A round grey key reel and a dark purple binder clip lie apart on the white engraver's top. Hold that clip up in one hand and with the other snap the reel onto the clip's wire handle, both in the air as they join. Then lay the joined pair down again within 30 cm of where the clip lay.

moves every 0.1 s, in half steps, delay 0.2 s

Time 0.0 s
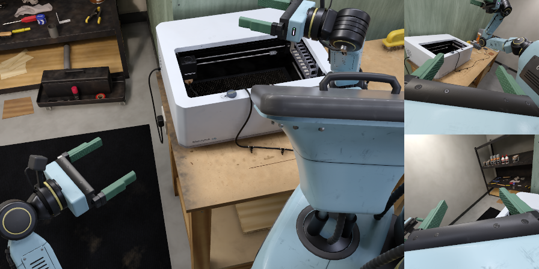C550 R529634449410507543544514589110e600697454 L457671377573507568568497427110e451714292

hold
R500508502500500498500 L500504504498500498500
R500520504498498492493 L502508508494500496495
R498538508497496486500 L507516514488500493500
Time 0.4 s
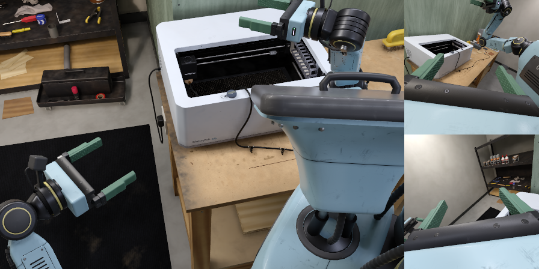C550 R529635450410507543544514589110e600697453 L457671377573508568568497427110e451714292

R499554512495496480492 L509522520481500487495
R497570516493494474500 L509528526477500483500
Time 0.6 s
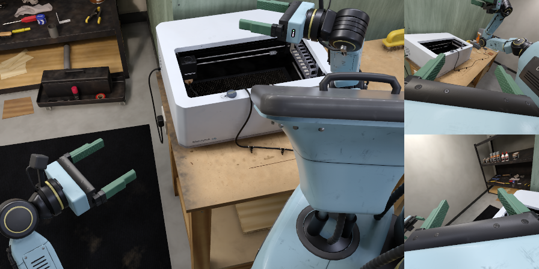C550 R529639450410512542543513589103e600699453 L458672378574509567568492427105e451714292

R497582518492494470493 L512532529473500483495
R499590520492494468500 L512536531471500482500
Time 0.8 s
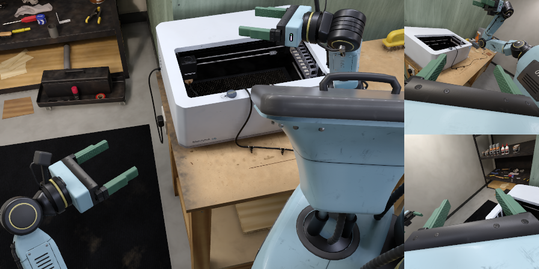C550 R528649453411525539542511590089e600702452 L459676382574510566567478429095e452715293

R499592520492492466492 L514538533471500480495
R499594520492492466500e529522482 L514538533469500480500
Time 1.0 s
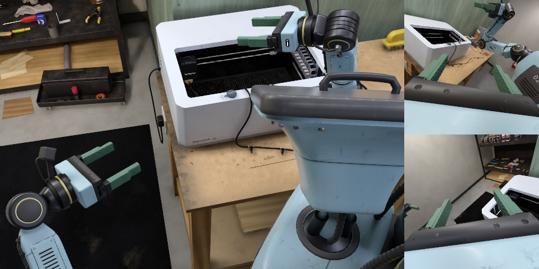C550 R528658455414536536541509591082e601706450 L461680385575512565565466432090e452715295

R501594520492492466493e539512484 L514536533469500482495
R503592518492492466500 L514536531469500482500
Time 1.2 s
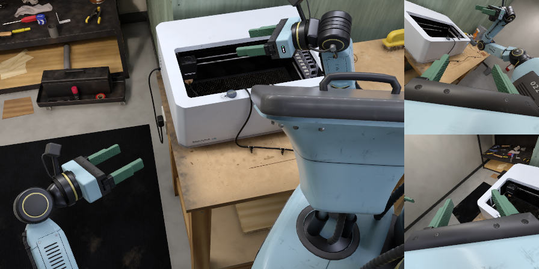C550 R528669457418548532539506592074e604709448 L462685389576515563561453437085e453715297

R503592518492492466493 L514538531471500480495
R501590520492494466500e530498492 L512536531471500480500
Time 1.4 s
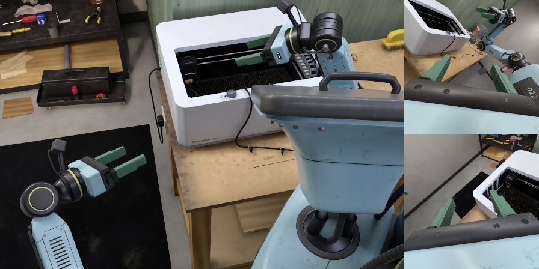C550 R528676458422556528537505593073e607711446 L464688392577516562559444441085e453714299

R501588522492494466492 L514536533469500482495
R503586524492492466500 L514536533469500482500
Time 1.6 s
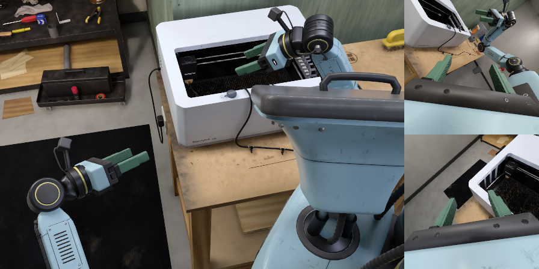C550 R528686461429567524536503593066e610711445 L465692395578517560554434448080e454714301

R503584528492492466493 L514536533471500480495
R502578532492494466500 L514536533471500480500e499484520
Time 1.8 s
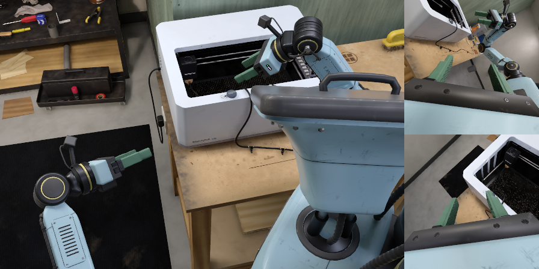C550 R529695463438576520533502594058e612710445 L467696399580518558549424457075e455714304

R502572538494494468495 L516534533471500482495e482460509
R500558540494494470500 L514534531471500482500e476448507
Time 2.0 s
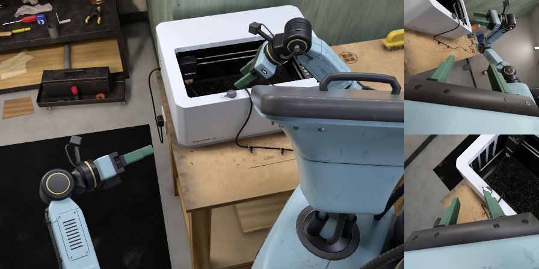C550 R529704467448584516531501595051e613707446 L469700403581518555542416466070e455712307

R500546540495494474500 L514536531469500480496e483446515
R500532536495496480500 L509534528471500482500e491454523
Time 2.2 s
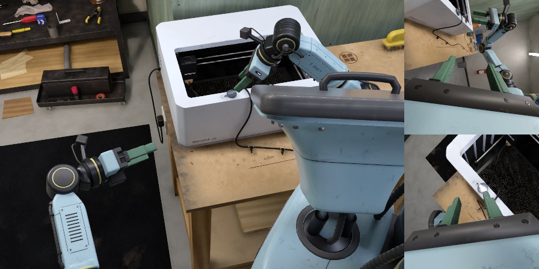C550 R529711471457590512528500596046e612704448 L470703406582519553537410475065e452707308

R501522526497496488500 L509528524477500485500e497464526
R501512514500498494500 L509522520483500489500e503474522
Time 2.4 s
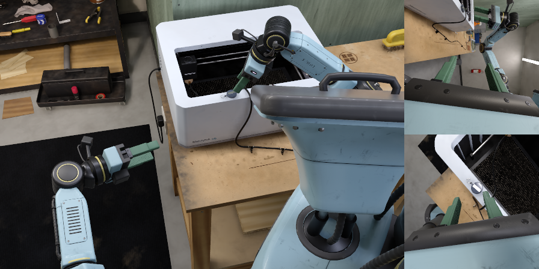C550 R529715476465593509526501596046e610701449 L471708410584519551529405488061e452701311

L507514514488500493500e505482516
L502508508492500496500e504490508
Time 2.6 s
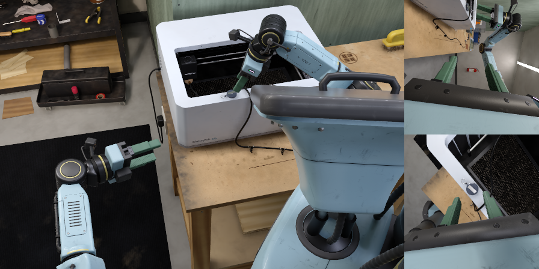C550 R529716477467594509526500597046e609701450 L472710411585519550526404492061e452698313

hold
hold
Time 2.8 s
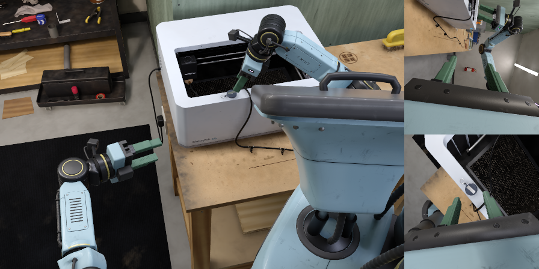C550 R529716477467594509526500597046e609701450 L472711412585519550524403496061e452697315

R498500500
R492510502
R484520503
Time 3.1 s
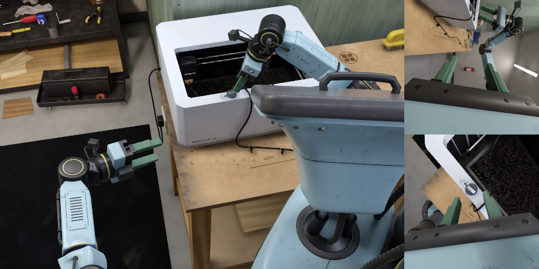C550 R529716477467594509526500597046e609701450 L472711412585519550524403496061e452697315

R480530503
R482536503
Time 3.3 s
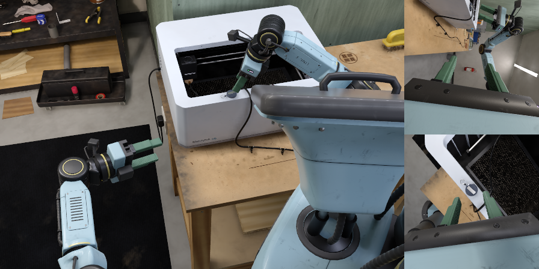C550 R528718478467594509526500597046e607702450 L472711412585519550524403496061e452697315

R490532503
R496526500
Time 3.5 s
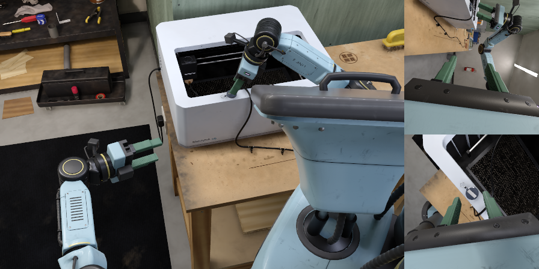C550 R526721478467594509526500597046e606704449 L472711412585519550524403496061e452697315

R500522500
R500518500
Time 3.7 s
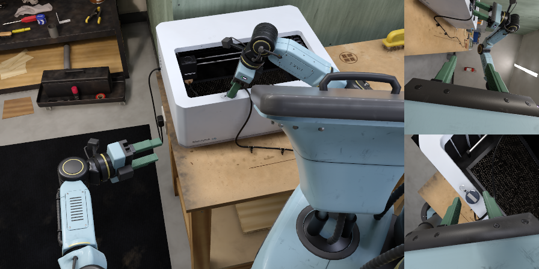C550 R525724478467594509526500597046e606705449 L472711412585519550524403496061e452697315

R500510500
hold
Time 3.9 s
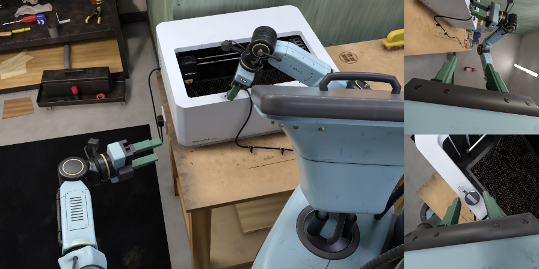C550 R525727478467594509526500597046e607706449 L472711412585519550524403496061e452697315

R500502500500500498495
hold
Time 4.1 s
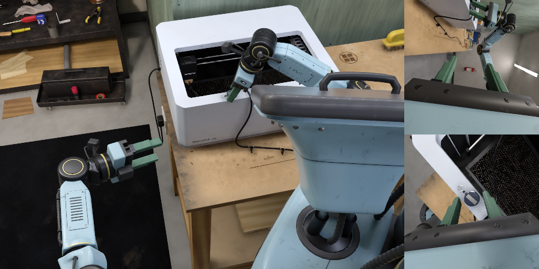C550 R525727478467594509526500597046e607706448 L472711412585519550524403496061e452697315

hold
hold
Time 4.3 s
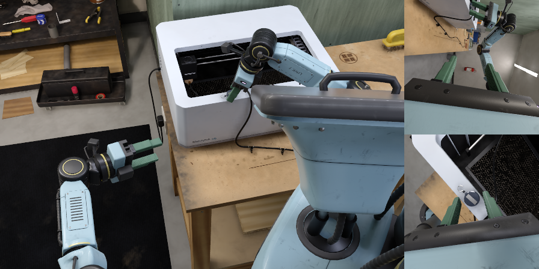C550 R525728478467594509526500597041e607706449 L472711412585519550524403496061e452697315

R498502500500500500460
R498502500500500500460
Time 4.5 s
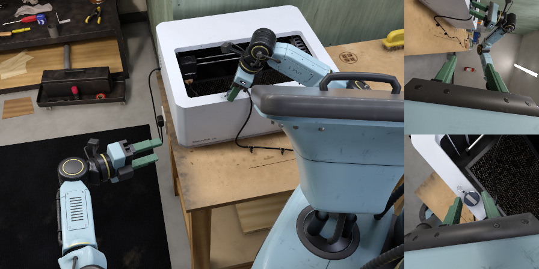C550 R525728478467594509526500597041e607706449 L472711412585519550524403496061e452697315

R500502502500500500469
hold
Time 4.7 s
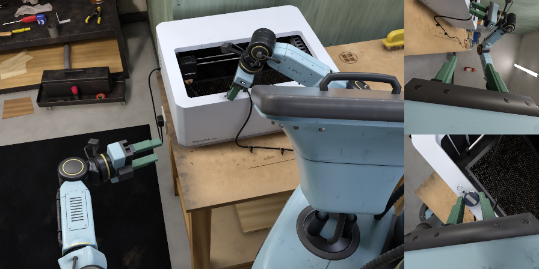C550 R524728478467594509526500597030e607706449 L472711412585519550524403496061e452697315

hold
hold
hold
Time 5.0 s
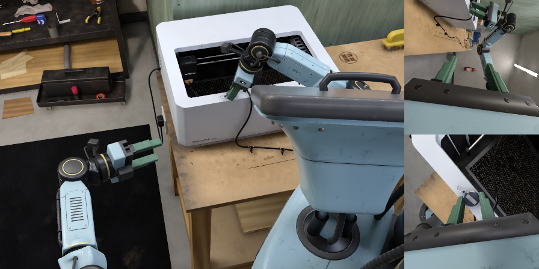C550 R524728478467594509526500597030e607706449 L472711412585519550524403496061e452697315

hold
R500486500
R500470500
R500450496500498502500
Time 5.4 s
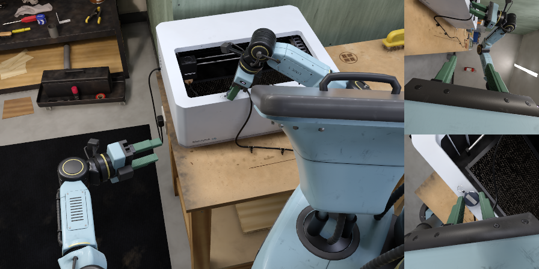C550 R524727478467594509526500597030e606705449 L472711412585519550524403496061e452697315

R495440488500494502500e495472512
R482446465504486506500e497470512
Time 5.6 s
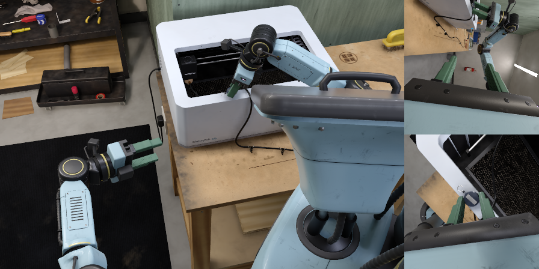C550 R525722478467594509525500597030e606703450 L472711412585519550524403496061e452697315

R469464442506476508500e492488506
R460484426507470510500
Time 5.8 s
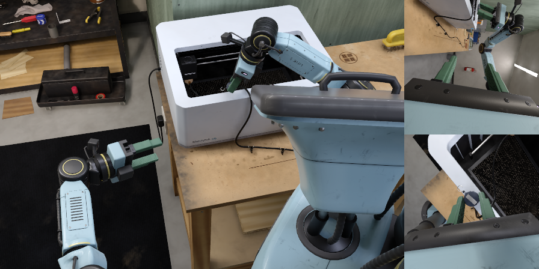C550 R522715473464593509518498598030e605700451 L472711412585519550524403496061e452697315

R454498420507466510500
R454502418509466512500
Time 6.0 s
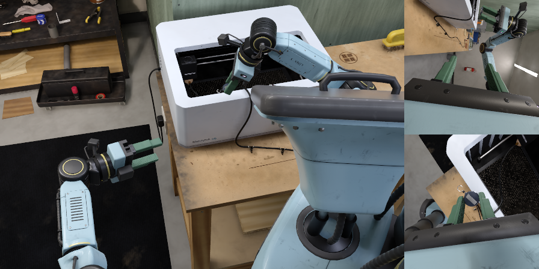C550 R519714467461592507510496599030e604701451 L472711412585519550524403496061e452697315

R453504416509466512500 L502500500500500500493
R453504416509466510500 L510502505502500502500
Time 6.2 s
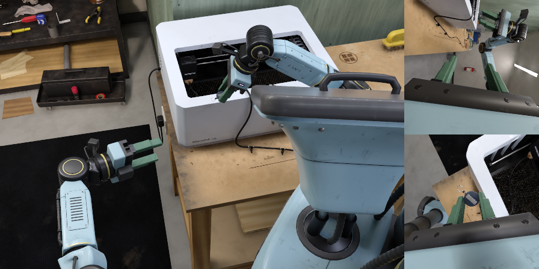C550 R514714458457590505497493600030e601703451 L472711412585519549524403496061e452697315

R456504418509466510500 L521506513504500502481
R456504418507466512500 L535508522506502504500
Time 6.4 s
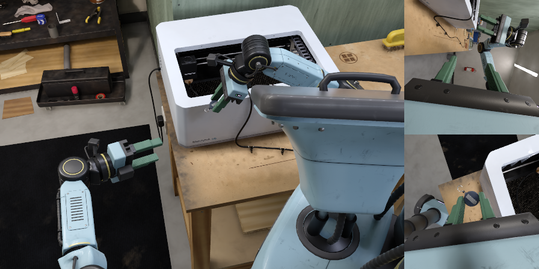C550 R508714449453588503485489598030e597705451 L473711413585519550525403495054e452697315

R458504420507468512500 L546510528506502504489
R462502430507472510500e453526488 L550508529506500504500
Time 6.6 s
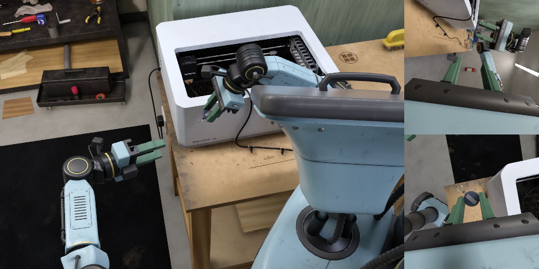C550 R502715438449586498470484594030e593708450 L478712416585519549526404492035e454698316

R469502442506476506500 L546510528504500502495
R476502457504482506500 L537508522
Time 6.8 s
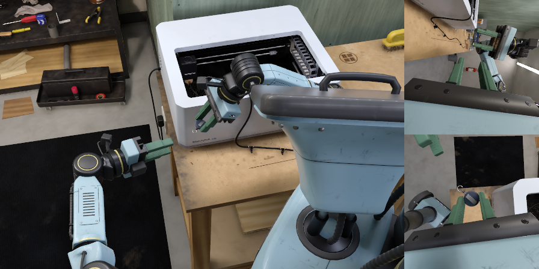C550 R499715432447585496463481591030e588711449 L482713418585519550527404491031e455700318

R485502473502488504500 L523506515
R493500484 L512502507
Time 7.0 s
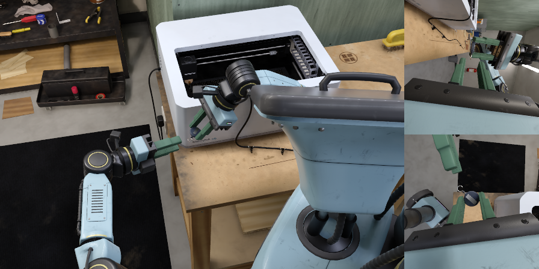C550 R496715427446584494457478588030e585712449 L487714421585519549527404490026e457701320

R498500496500498500500
R500500500
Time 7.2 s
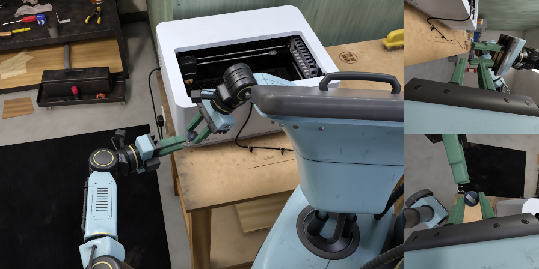C550 R495715426445584493455478586030e583713448 L488714421585519549527404490026e458701321

hold
L500500502
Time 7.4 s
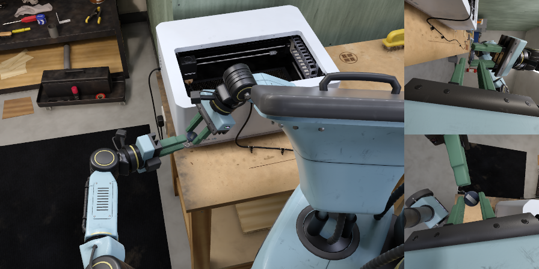C550 R495715425446584492454478586030e583713448 L488714421585519549527404490026e458701321

L505504510
L511508515498498502500
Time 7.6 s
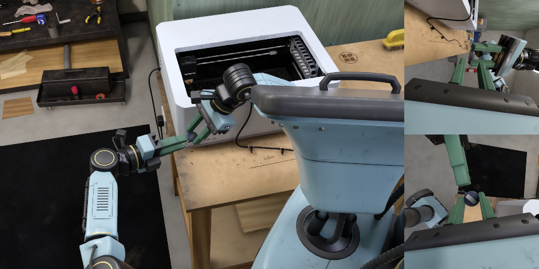C550 R495715425446584492454478586030e583713448 L488714422585519550527404490026e458701321

L517508517
L517504513
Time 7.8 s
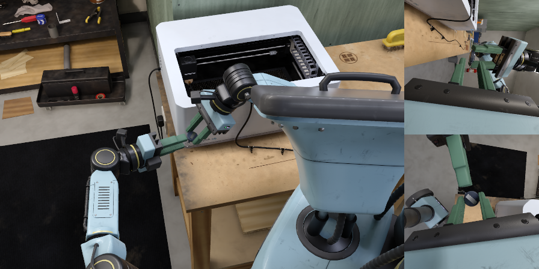C550 R495715426446584492454478586030e583713448 L489715423584519550528404491026e459701323

hold
L502500502
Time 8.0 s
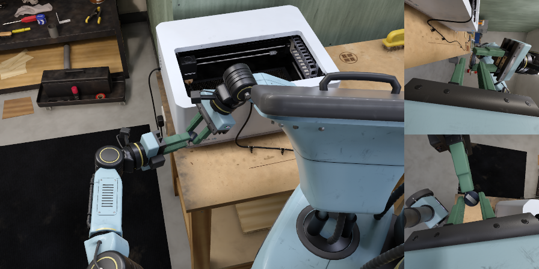C550 R495715426446584492454478586030e583713448 L492716425584520550528404491026e460701324

L500500500500500500496
hold
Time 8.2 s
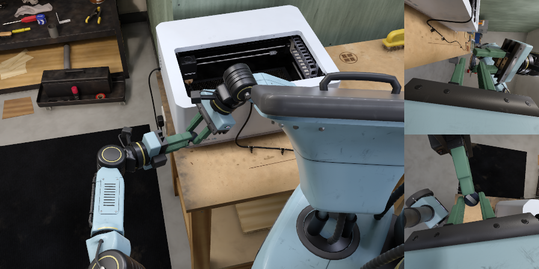C550 R495715426446584492454478586030e583713448 L491716425584520550528404491026e460701324

L500500500500500500475
hold
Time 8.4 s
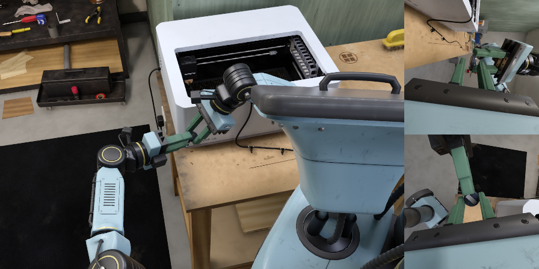C550 R495715426446584492454478586030e583713448 L492716425584520550528404491022e460701324

hold
L500502500
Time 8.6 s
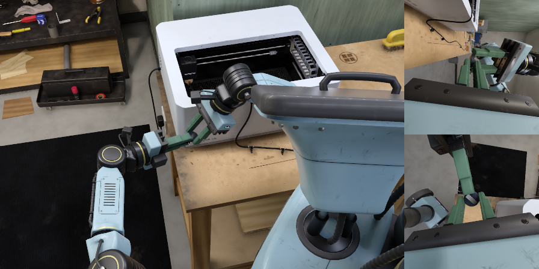C550 R495716426446584493454478586030e583713448 L492716425584520550528404491008e460701324

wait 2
R500498500500500502513
hold
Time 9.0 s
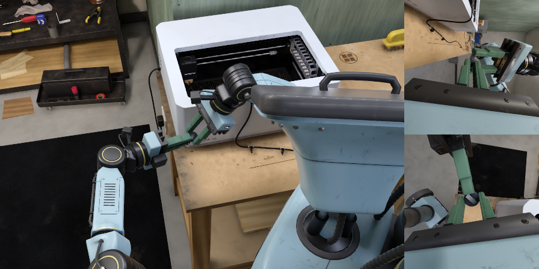C550 R495716426446584492454478586030e583713448 L492716425584520550528404491008e460701324

hold
hold
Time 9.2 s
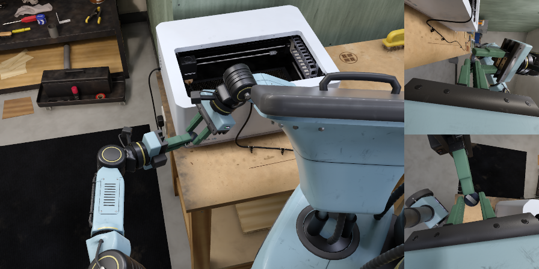C550 R495715426445583493455478586043e584713448 L492716425584520550528404491008e460701324

R506496502
R516488505
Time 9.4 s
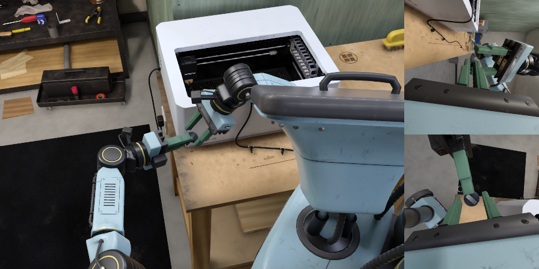C550 R495715426445583493455478586043e584713448 L492716425584520550528404491008e460701324

R529478512
R543468520500502498500
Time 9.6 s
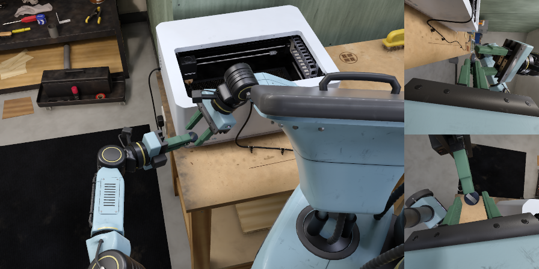C550 R497714426445583493455478586043e585712449 L492716425584520550528404491008e460701324

R556470535498504496500
R565482555496506494500
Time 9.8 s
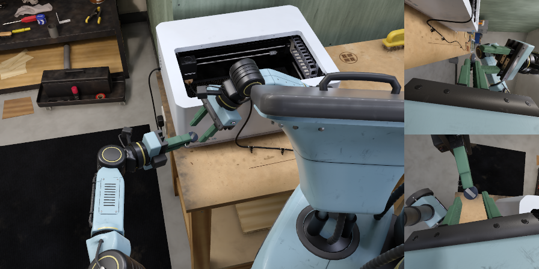C550 R501711428445583493455478587043e589709450 L492716425584520550528404491008e460701324

R570494568496508492497e586468499
R572502576495510490500e584468493
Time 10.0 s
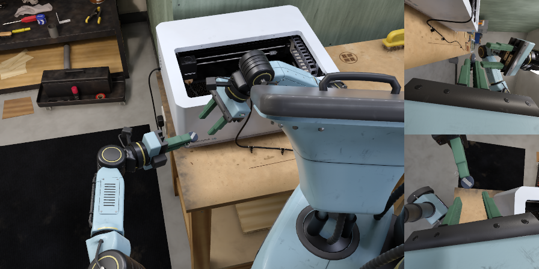C550 R508709433447584493457480588043e597705451 L492716425584520550528404491008e460701324

R572506578495512490500e577472488
R572506578495512488500e563484485
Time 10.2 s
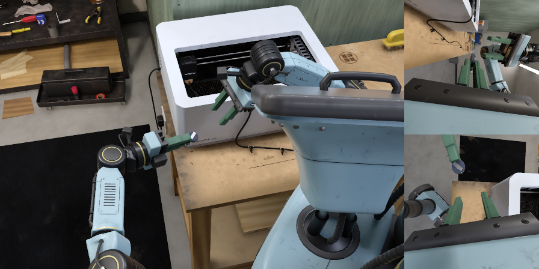C550 R517709441449586493459483590040e607702450 L492716425584520550528404491008e460701324

R572506578495512488500e545498484
R572506578495512488500e531508484
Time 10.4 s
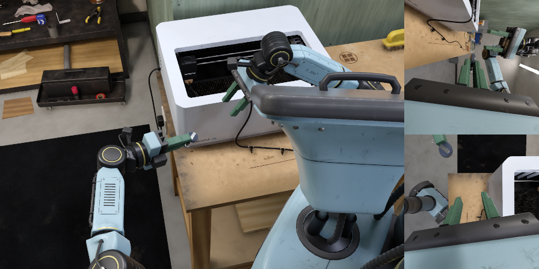C550 R524709450452588493463487592040e614700448 L492716425584520550528404491008e460701324

R572508576495512488496e533504484
R572508576495510488500e531492488
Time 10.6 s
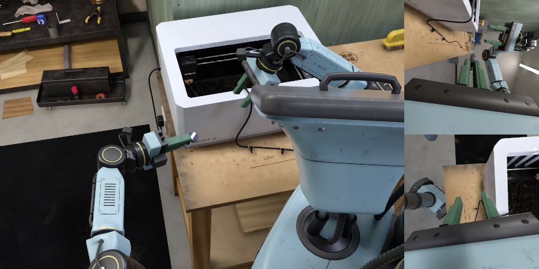C550 R532710458456589494466490594040e618701446 L492716425584520550528404491008e460701324

R574512576495510488500e530486490
R574518576495512488500e526488491
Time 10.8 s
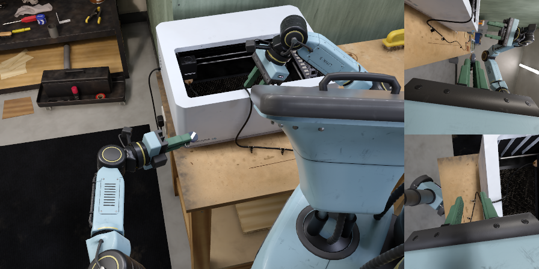C550 R540710466459591493469493595036e621700445 L492716425584520550528404491008e460701324

R568524568495512490500e522488491
R559526557497510490500e520486493
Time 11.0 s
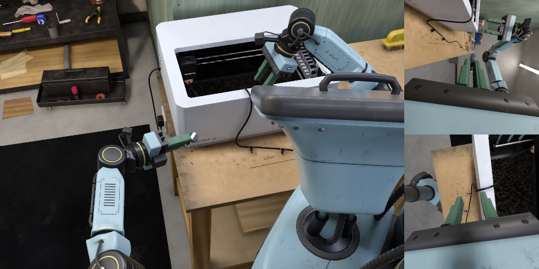C550 R550712476462592493474497597036e624699444 L492716425584520550528404491008e460701324

R546526544498508492497e514492495
R532520530498506494497
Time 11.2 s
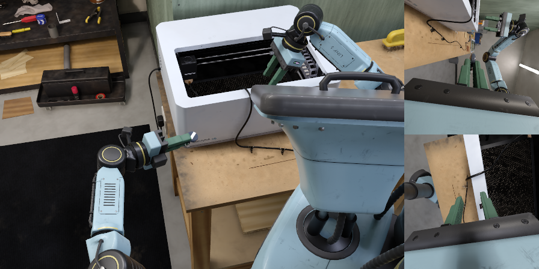C550 R555714480464593493476498597036e626698443 L492716425584520550528404491008e460701324

R517512517
R506506506
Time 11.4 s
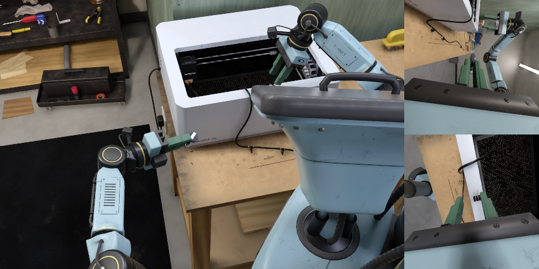C550 R559717484466594492479500598033e627697442 L492716425584520550528404491008e460701324

hold
hold
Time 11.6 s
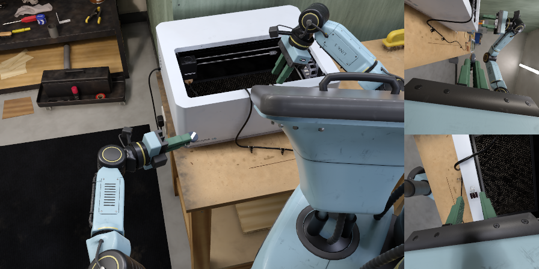C550 R559717485466594492479500598033e627698442 L492716425584520550528404491008e460701324

hold
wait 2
R496510500
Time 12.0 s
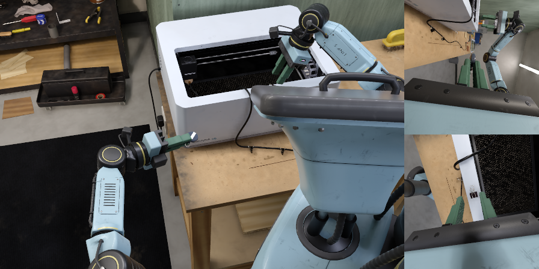C550 R559717485466594493479500598033e627698442 L492716425584520550528404491008e460701324

R492520500
R492528500
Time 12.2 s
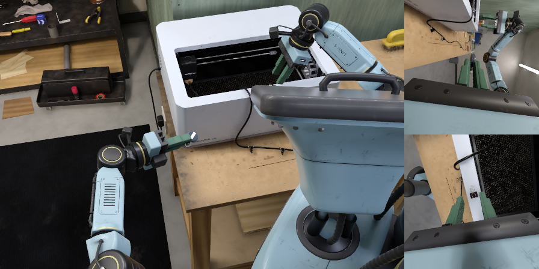C550 R559718485466594493479500598033e627698442 L492716425584520550528404491008e460701324

R494530500
R496526498
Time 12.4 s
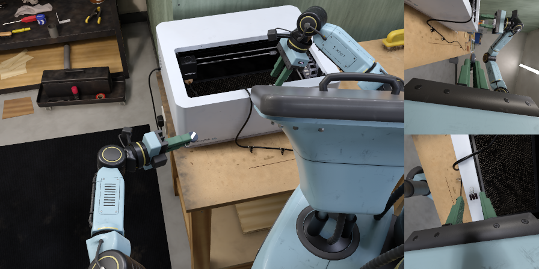C550 R558721485466594493479500598033e627699442 L492716425584520550528404491008e460701324

R498522500
R500520500
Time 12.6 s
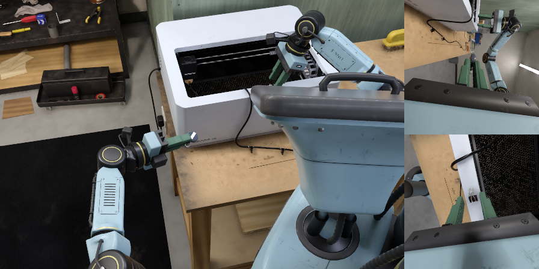C550 R557724485466594492479500598033e627700441 L492716425584520550528404491008e460701324

R500516500
R500510500
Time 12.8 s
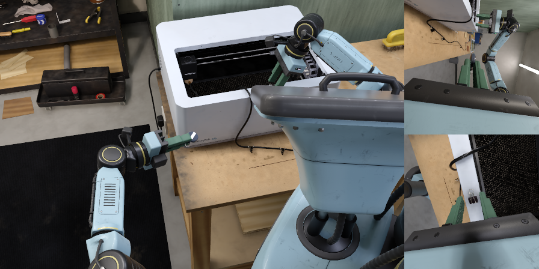C550 R557726485466594493479500598033e627701441 L492716425584520550528404491008e460701324

hold
hold
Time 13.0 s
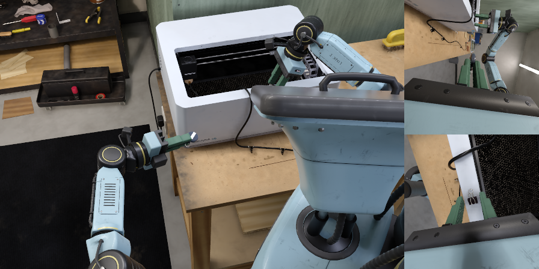C550 R557727485466594493479500598033e628701441 L492716425584520550528404491008e460701324

R500500500500500498497
hold
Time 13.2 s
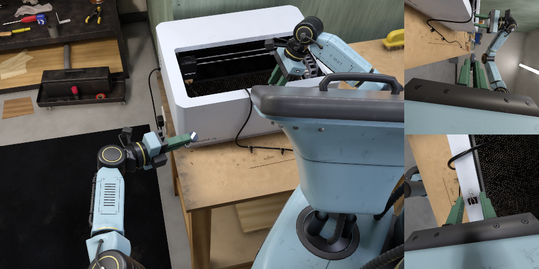C550 R557727485466594493479500598033e628701441 L492716425584520550528404491008e460701324

hold
R500500500500500500470
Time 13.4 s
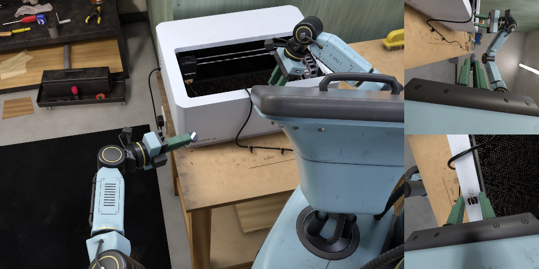C550 R557727485467594493479500598030e627701441 L492716425584520550528404491008e460701324

hold
hold
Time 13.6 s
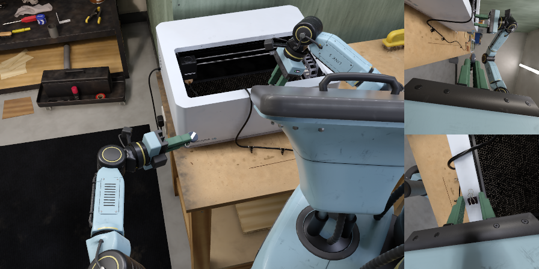C550 R557727485467594493479500598018e627701441 L492716425584520550528404491008e460701324

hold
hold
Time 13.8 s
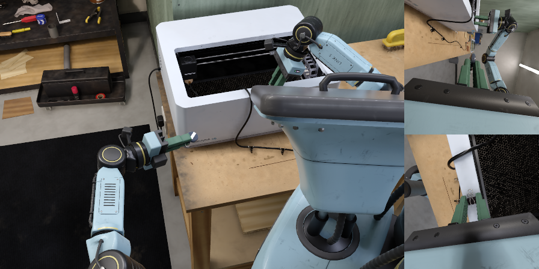C550 R557727485467594493479500598018e627701441 L492716425584520550528404491008e460701324

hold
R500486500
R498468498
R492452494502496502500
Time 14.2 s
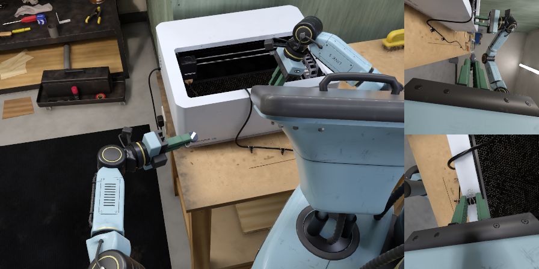C550 R557726485467594492479500598018e627700441 L492716425584520550528404491008e460701324

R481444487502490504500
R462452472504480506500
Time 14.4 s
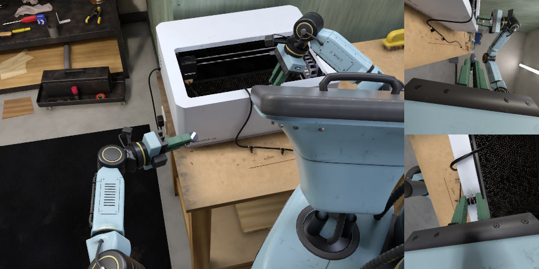C550 R557721484467594493478500598019e627698442 L492716425584520550528404491008e460701324

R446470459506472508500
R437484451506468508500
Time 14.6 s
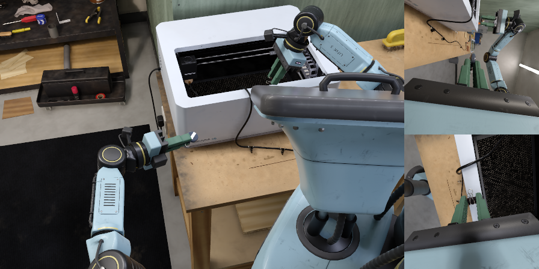C550 R553716481466594492471498596019e626695444 L492716425584520550528404491008e460701324

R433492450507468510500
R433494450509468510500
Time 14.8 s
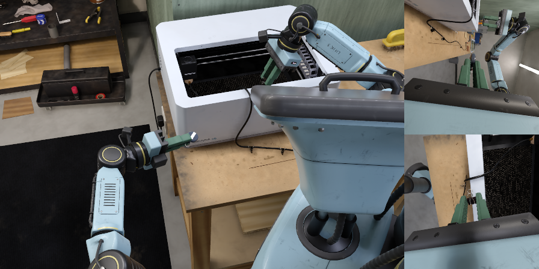C550 R546714476464593490460494591019e625691445 L492716425584520550528404491008e460701324

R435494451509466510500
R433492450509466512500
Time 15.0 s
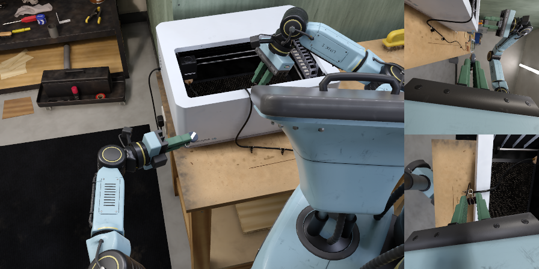C550 R539714471463592489449490586019e624687447 L492716425584520550528404491008e460701324

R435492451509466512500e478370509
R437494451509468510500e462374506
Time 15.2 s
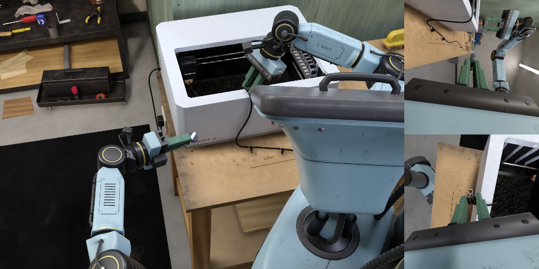C550 R532713465461591487439486578018e623676449 L492716425584520550528404491008e460701324

R435496451507468510500
R431496450507466510500
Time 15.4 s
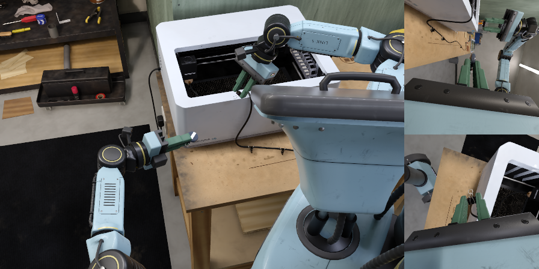C550 R525712460461591485431482570018e619661449 L492716425584520550528404491008e460701324

R433494448507466510500
R435496441507470510500
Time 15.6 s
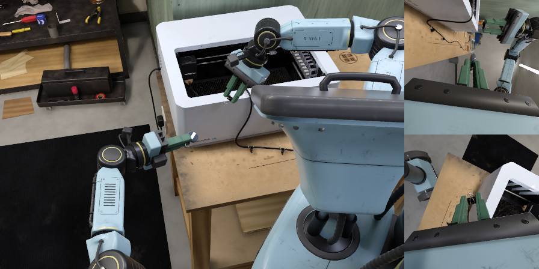C550 R516712453460590481421477557018e612653450 L492716425584520550528404491008e460701324

R439500437507476510500
R449504439504484506500
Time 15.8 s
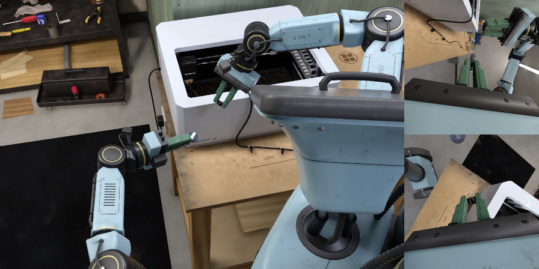C550 R511712448460589479417474550018e606648451 L492716425584520550528404491008e460701324

R459504444502490504500
R472504457
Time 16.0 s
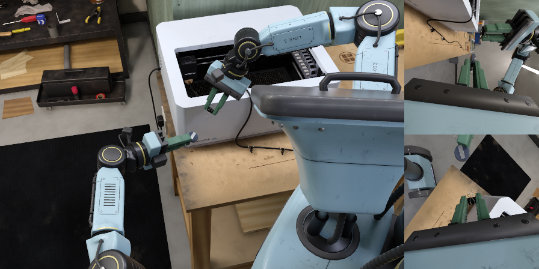C550 R505712442459589478415472544018e600644451 L492716425584520550528404491008e460701324

R482504471
R493502484
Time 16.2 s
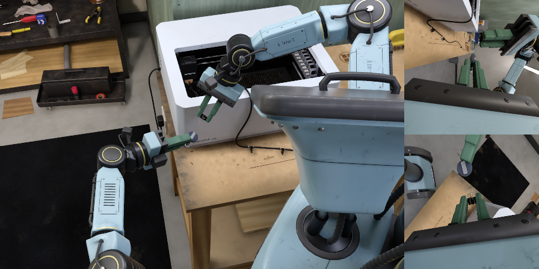C550 R502713437459589478414471542018e595642450 L492716425584520550528404491008e460701324

hold
R500500500498500500500
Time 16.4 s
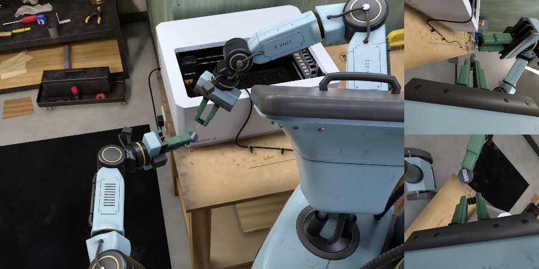C550 R501713435459588478414471542018e594641450 L492716425584520550528404491008e460701324

hold
hold
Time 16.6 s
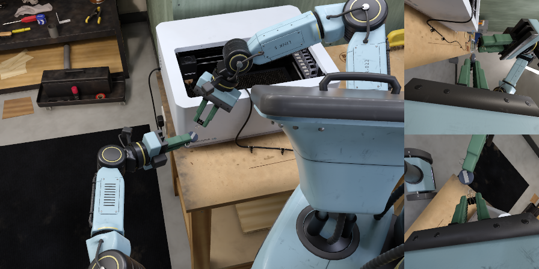C550 R501713435459588477414471542018e594641450 L492716425584520550528404491008e460701324

L501500510498504500500
L501500518498506500500
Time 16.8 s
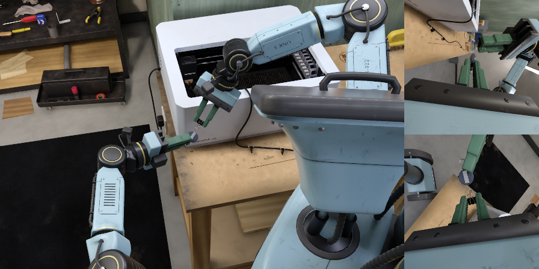C550 R501713435459588477414471542018e594641450 L492716425584520550528404491008e460701324

L505498520498504502500
L507500516
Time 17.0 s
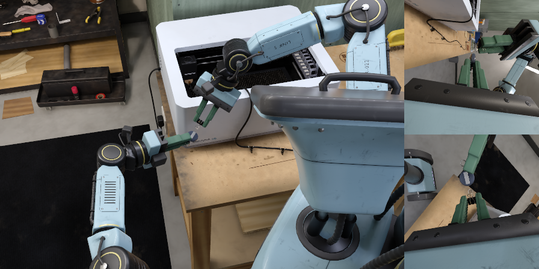C550 R501713435459588477414471542018e594641450 L492716427585520548528404491008e462700328

L507502514500500500500
R500500500 L507500514
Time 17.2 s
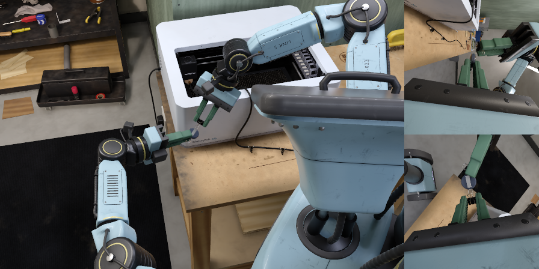C550 R501713435459588477414471542018e594641450 L493716429586521547529405492008e464699330

L507500514
L505500512
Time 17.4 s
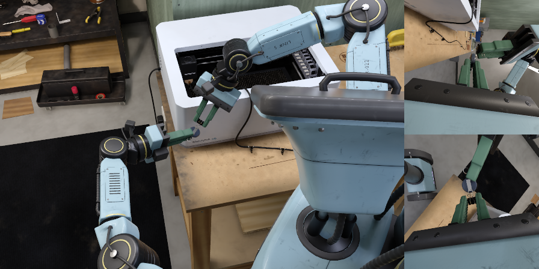C550 R501713435459588477414471542018e594641450 L493716430586521547528404491008e466698332

L505500510
L505500510
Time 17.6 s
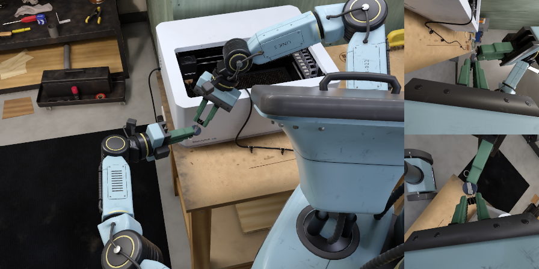C550 R501713435459588477414471542018e594641450 L494716431586521547528404491008e467698334

hold
hold
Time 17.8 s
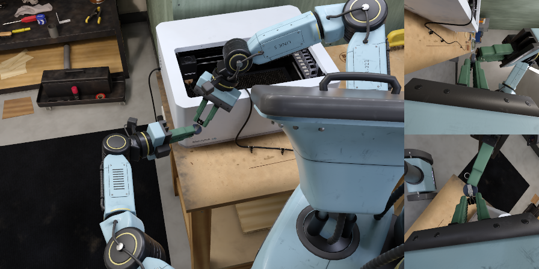C550 R501713435459588477414471542018e594641450 L494716432586521547528404491008e468698335

L500500500
L498500496
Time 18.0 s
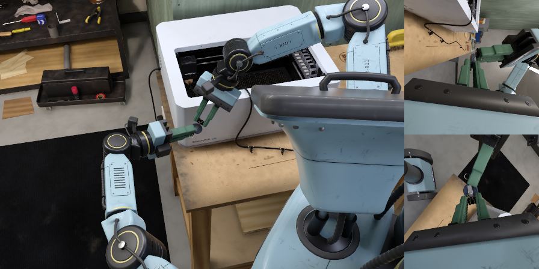C550 R501713435459588478414471543018e594641450 L495716433586521547528405491008e469697335

hold
L498500496
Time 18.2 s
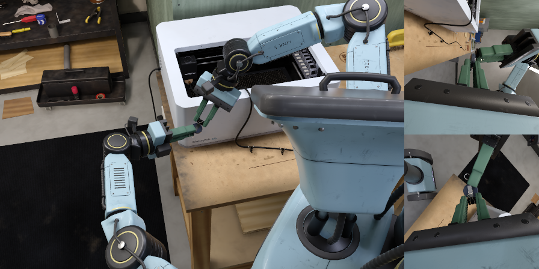C550 R501713435459588477414471543018e594641450 L494716432586521547528405491008e468698335

L498500496
hold
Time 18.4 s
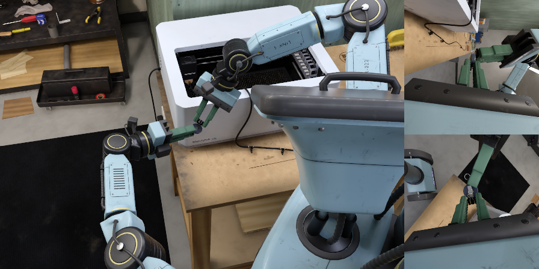C550 R501713435459588477414471542018e594641450 L494716432585521548528405491008e468698334

hold
L498502498500500500518
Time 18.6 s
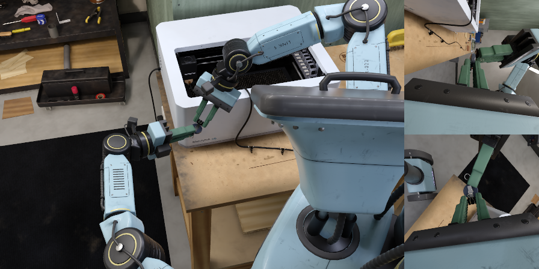C550 R501713434459588477414471542018e594641450 L494716432585521548528405491008e468698334

hold
L500500498
hold
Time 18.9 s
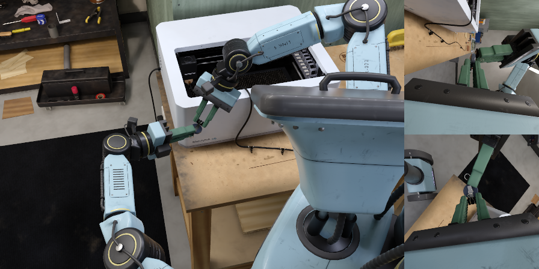C550 R501713435459588477414471542018e594641450 L494716432585521548529405491020e467698334

L496498496
L485496491
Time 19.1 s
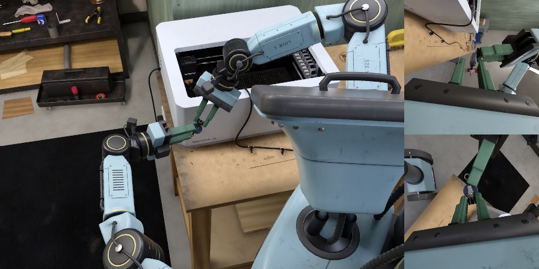C550 R501713435459588477414471542018e594641450 L494716432585521548528405491026e467698334

R504500508 L473492485500502500505
R511502519 L463490478
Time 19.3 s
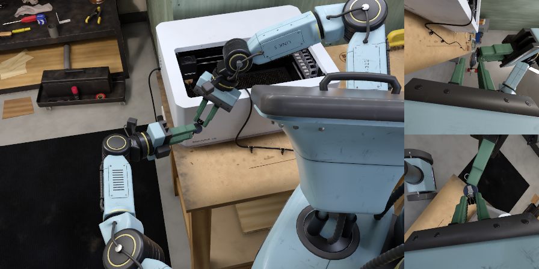C550 R501713435459588477414471542018e594641450 L493716431585521548528405491026e467698333

R524502537500506498500 L452488473500500500505e477486481
R539500552498514496500 L444488467e473484479
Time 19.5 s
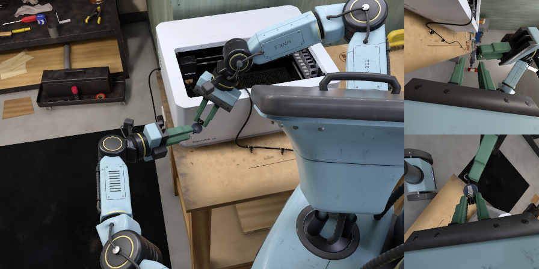C550 R501713436459588477414471542018e596642451 L490715429586521547528405491031e465697332

R553498557496522494500 L442486467500500500503
R565498559492530492500 L448488471
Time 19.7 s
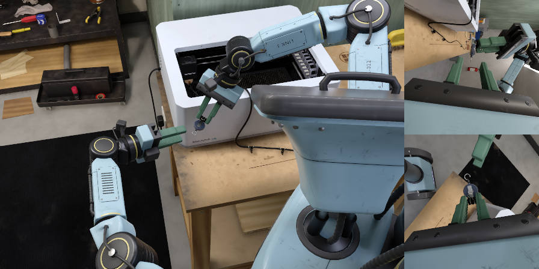C550 R506713442459589479416472547018e600645451 L483713425586521547528405491036e462695329

R569498556491534490500 L463490478
R569498554491536490500e564558495 L473494485
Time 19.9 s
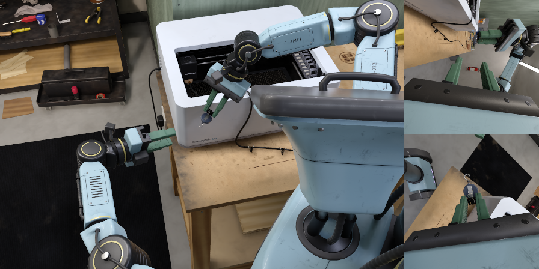C550 R511713447459589480419475553018e608649450 L478712423585521547528405491039e460694328

R565498551493534490500 L483496491
R561500547493530490500
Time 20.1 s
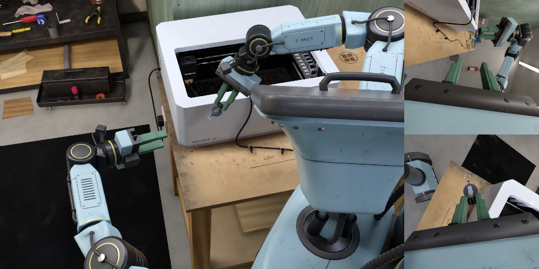C550 R518713453459589482426479564018e616655449 L474711421586521547528404491039e460693327

R554500541491528490500e528632498 Le500502500
R556498543491530490500e512656495
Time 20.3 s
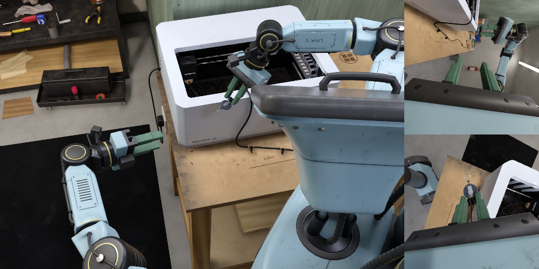C550 R525712458460590485434483574018e621664449 L473710420586521547528404491039e459693327

R567500550491534488500e501624488
R573500554491536488500e507574484
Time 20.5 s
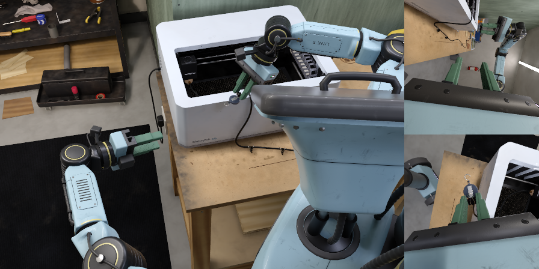C550 R531712463460591486442487580018e622682448 L473710420586521547528405491039e460693327

R573498554493536488500
R573504556493536488500
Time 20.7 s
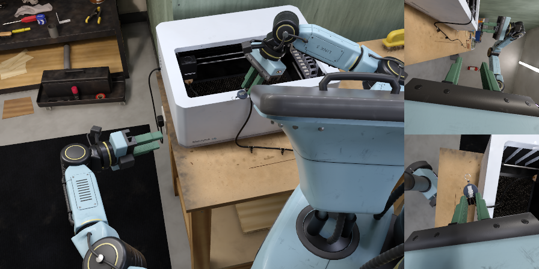C550 R540712470462592489455493589018e623691446 L473710420586521547528404491039e460693327

R569512556493532490500e511520487
R561528549496522492500e519512485
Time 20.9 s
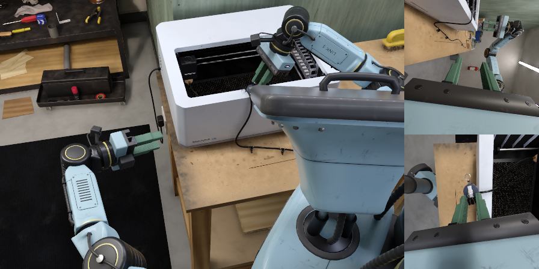C550 R546712474464593491464496593018e624695445 L473710420586521547528404491039e460693327

R550542537498514494500e517514485
R533546526
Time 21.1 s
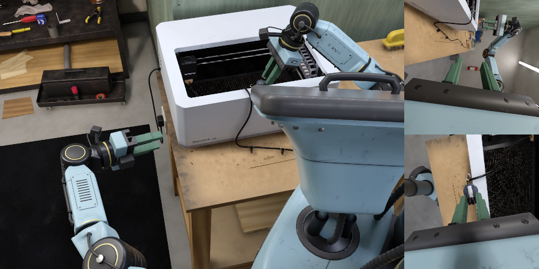C550 R555715481466594492476500597018e626697443 L473710420586521547528404491039e460693327

R521542519
R511532509
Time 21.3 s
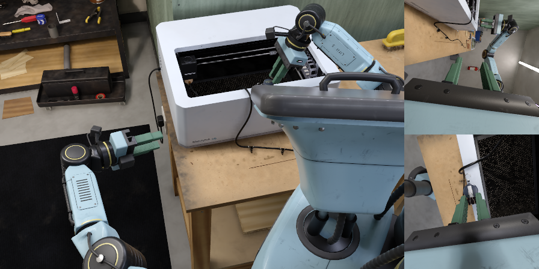C550 R558719483466594492479500598018e627699442 L473710420586521547528404491039e460693327

R504520504
R500510500
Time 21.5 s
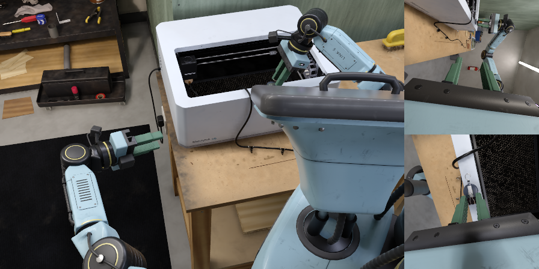C550 R560723485467594492479500598018e628701441 L473710420586521547528404491039e460693327

R500504500
hold
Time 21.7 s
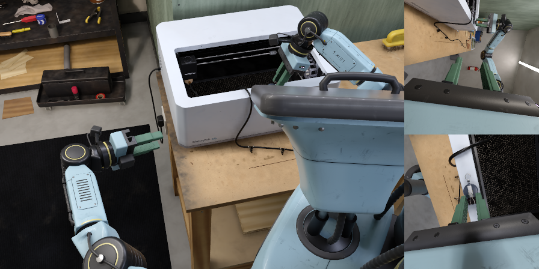C550 R560724485466594493479500598018e628701440 L473710420586521547528404491039e460693327

hold
R500504500500500500516
hold
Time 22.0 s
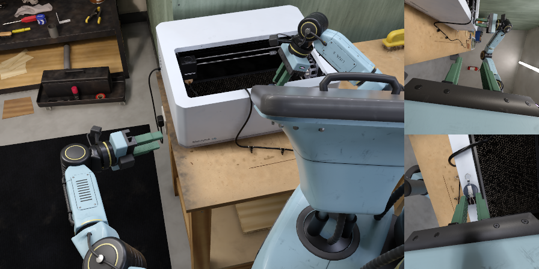C550 R560724485466594493479500598018e628702440 L473710420586521547528404491039e460693327

hold
hold
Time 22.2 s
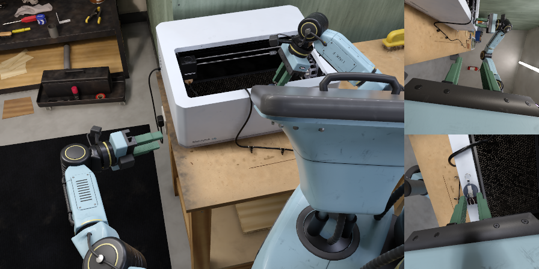C550 R560725485466594493479500598034e628702440 L473710420586521547528404491039e460693327

R500494498
R502482500
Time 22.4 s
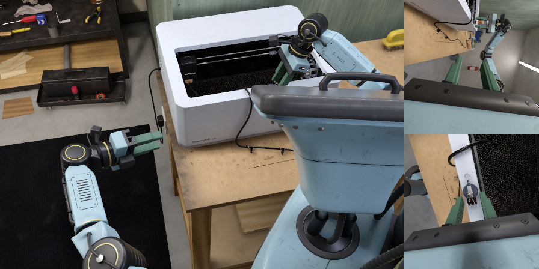C550 R560725485466594493479500598034e628702440 L473710420586521547528404491039e460693327

R500468500
R498452498
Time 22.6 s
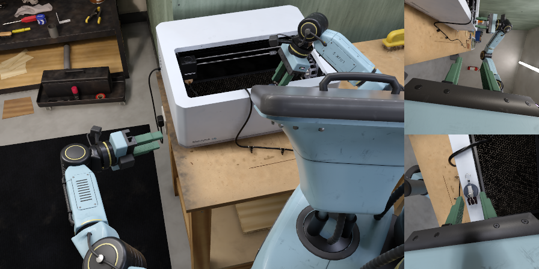C550 R560722485466594493479500598034e628701440 L473710420586521547528404491039e460693327

R496438492500500500508
R491428486e501448516
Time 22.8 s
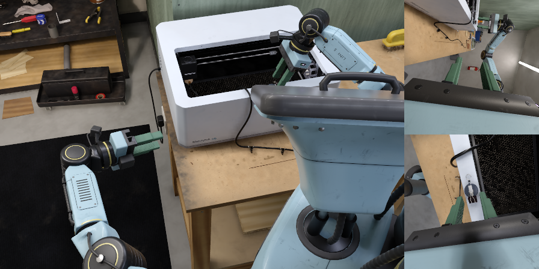C550 R560719485466594493479500598034e627699442 L473710420586521547528404491039e460693327

R487428481498500500505e503444514
R485434481
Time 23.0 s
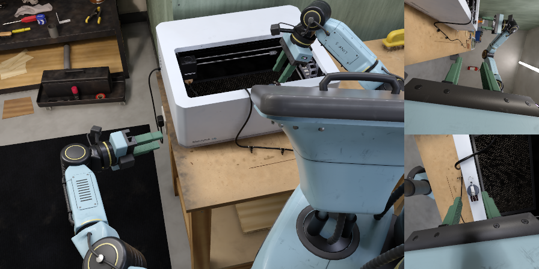C550 R559709483467594493479500598047e627694443 L473710420586521547528404491039e460693327

R487448485500500500503
R491464488
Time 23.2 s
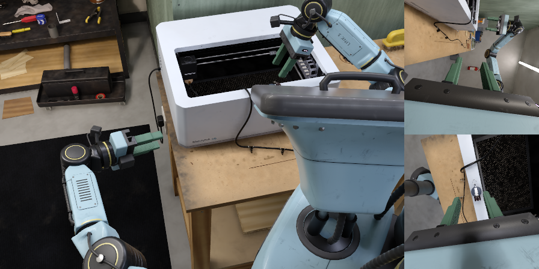C550 R558703481467594492479500598047e627689445 L473710420586521547528404491039e460693327

R496478494
R498490498
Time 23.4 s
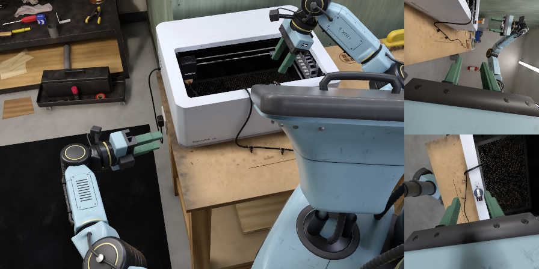C550 R557699480467594493479500598050e627686445 L473710420586521547528404491039e460693327

hold
hold
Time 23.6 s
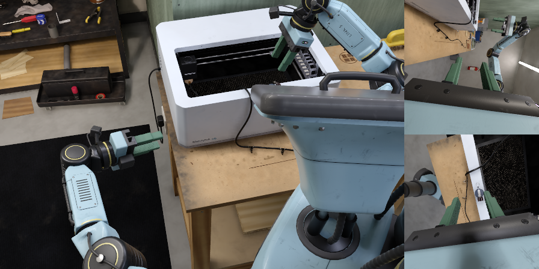C550 R557698480467594493479500598050e626685446 L473710420586521547528404491039e460693327

hold
hold
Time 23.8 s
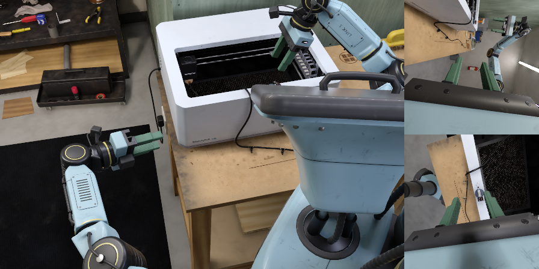C550 R557698480467594493479500598050e626685446 L473710420586521547528404491039e460693327

hold
hold
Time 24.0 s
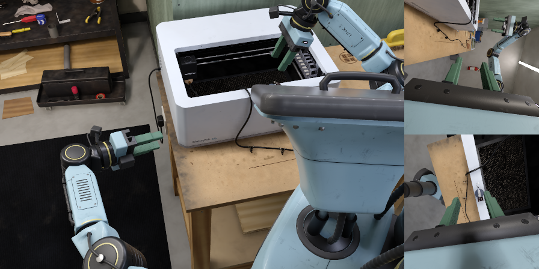C550 R557698480467594493479500598050e626685446 L473710420586521547528404491039e460693327

hold
hold
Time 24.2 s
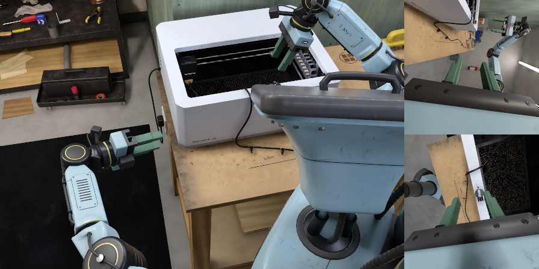C550 R557698480467594493479500598050e626685446 L473710420586521547528404491039e460693327

hold
hold
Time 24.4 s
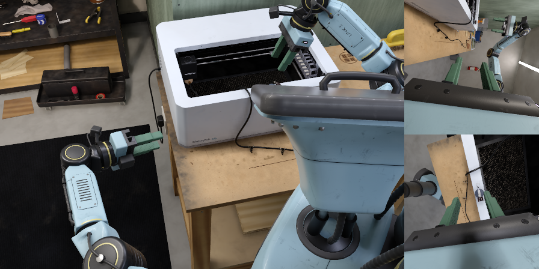C550 R557698480467594493479500598050e626685446 L473710420586521547528404491039e460693327

done
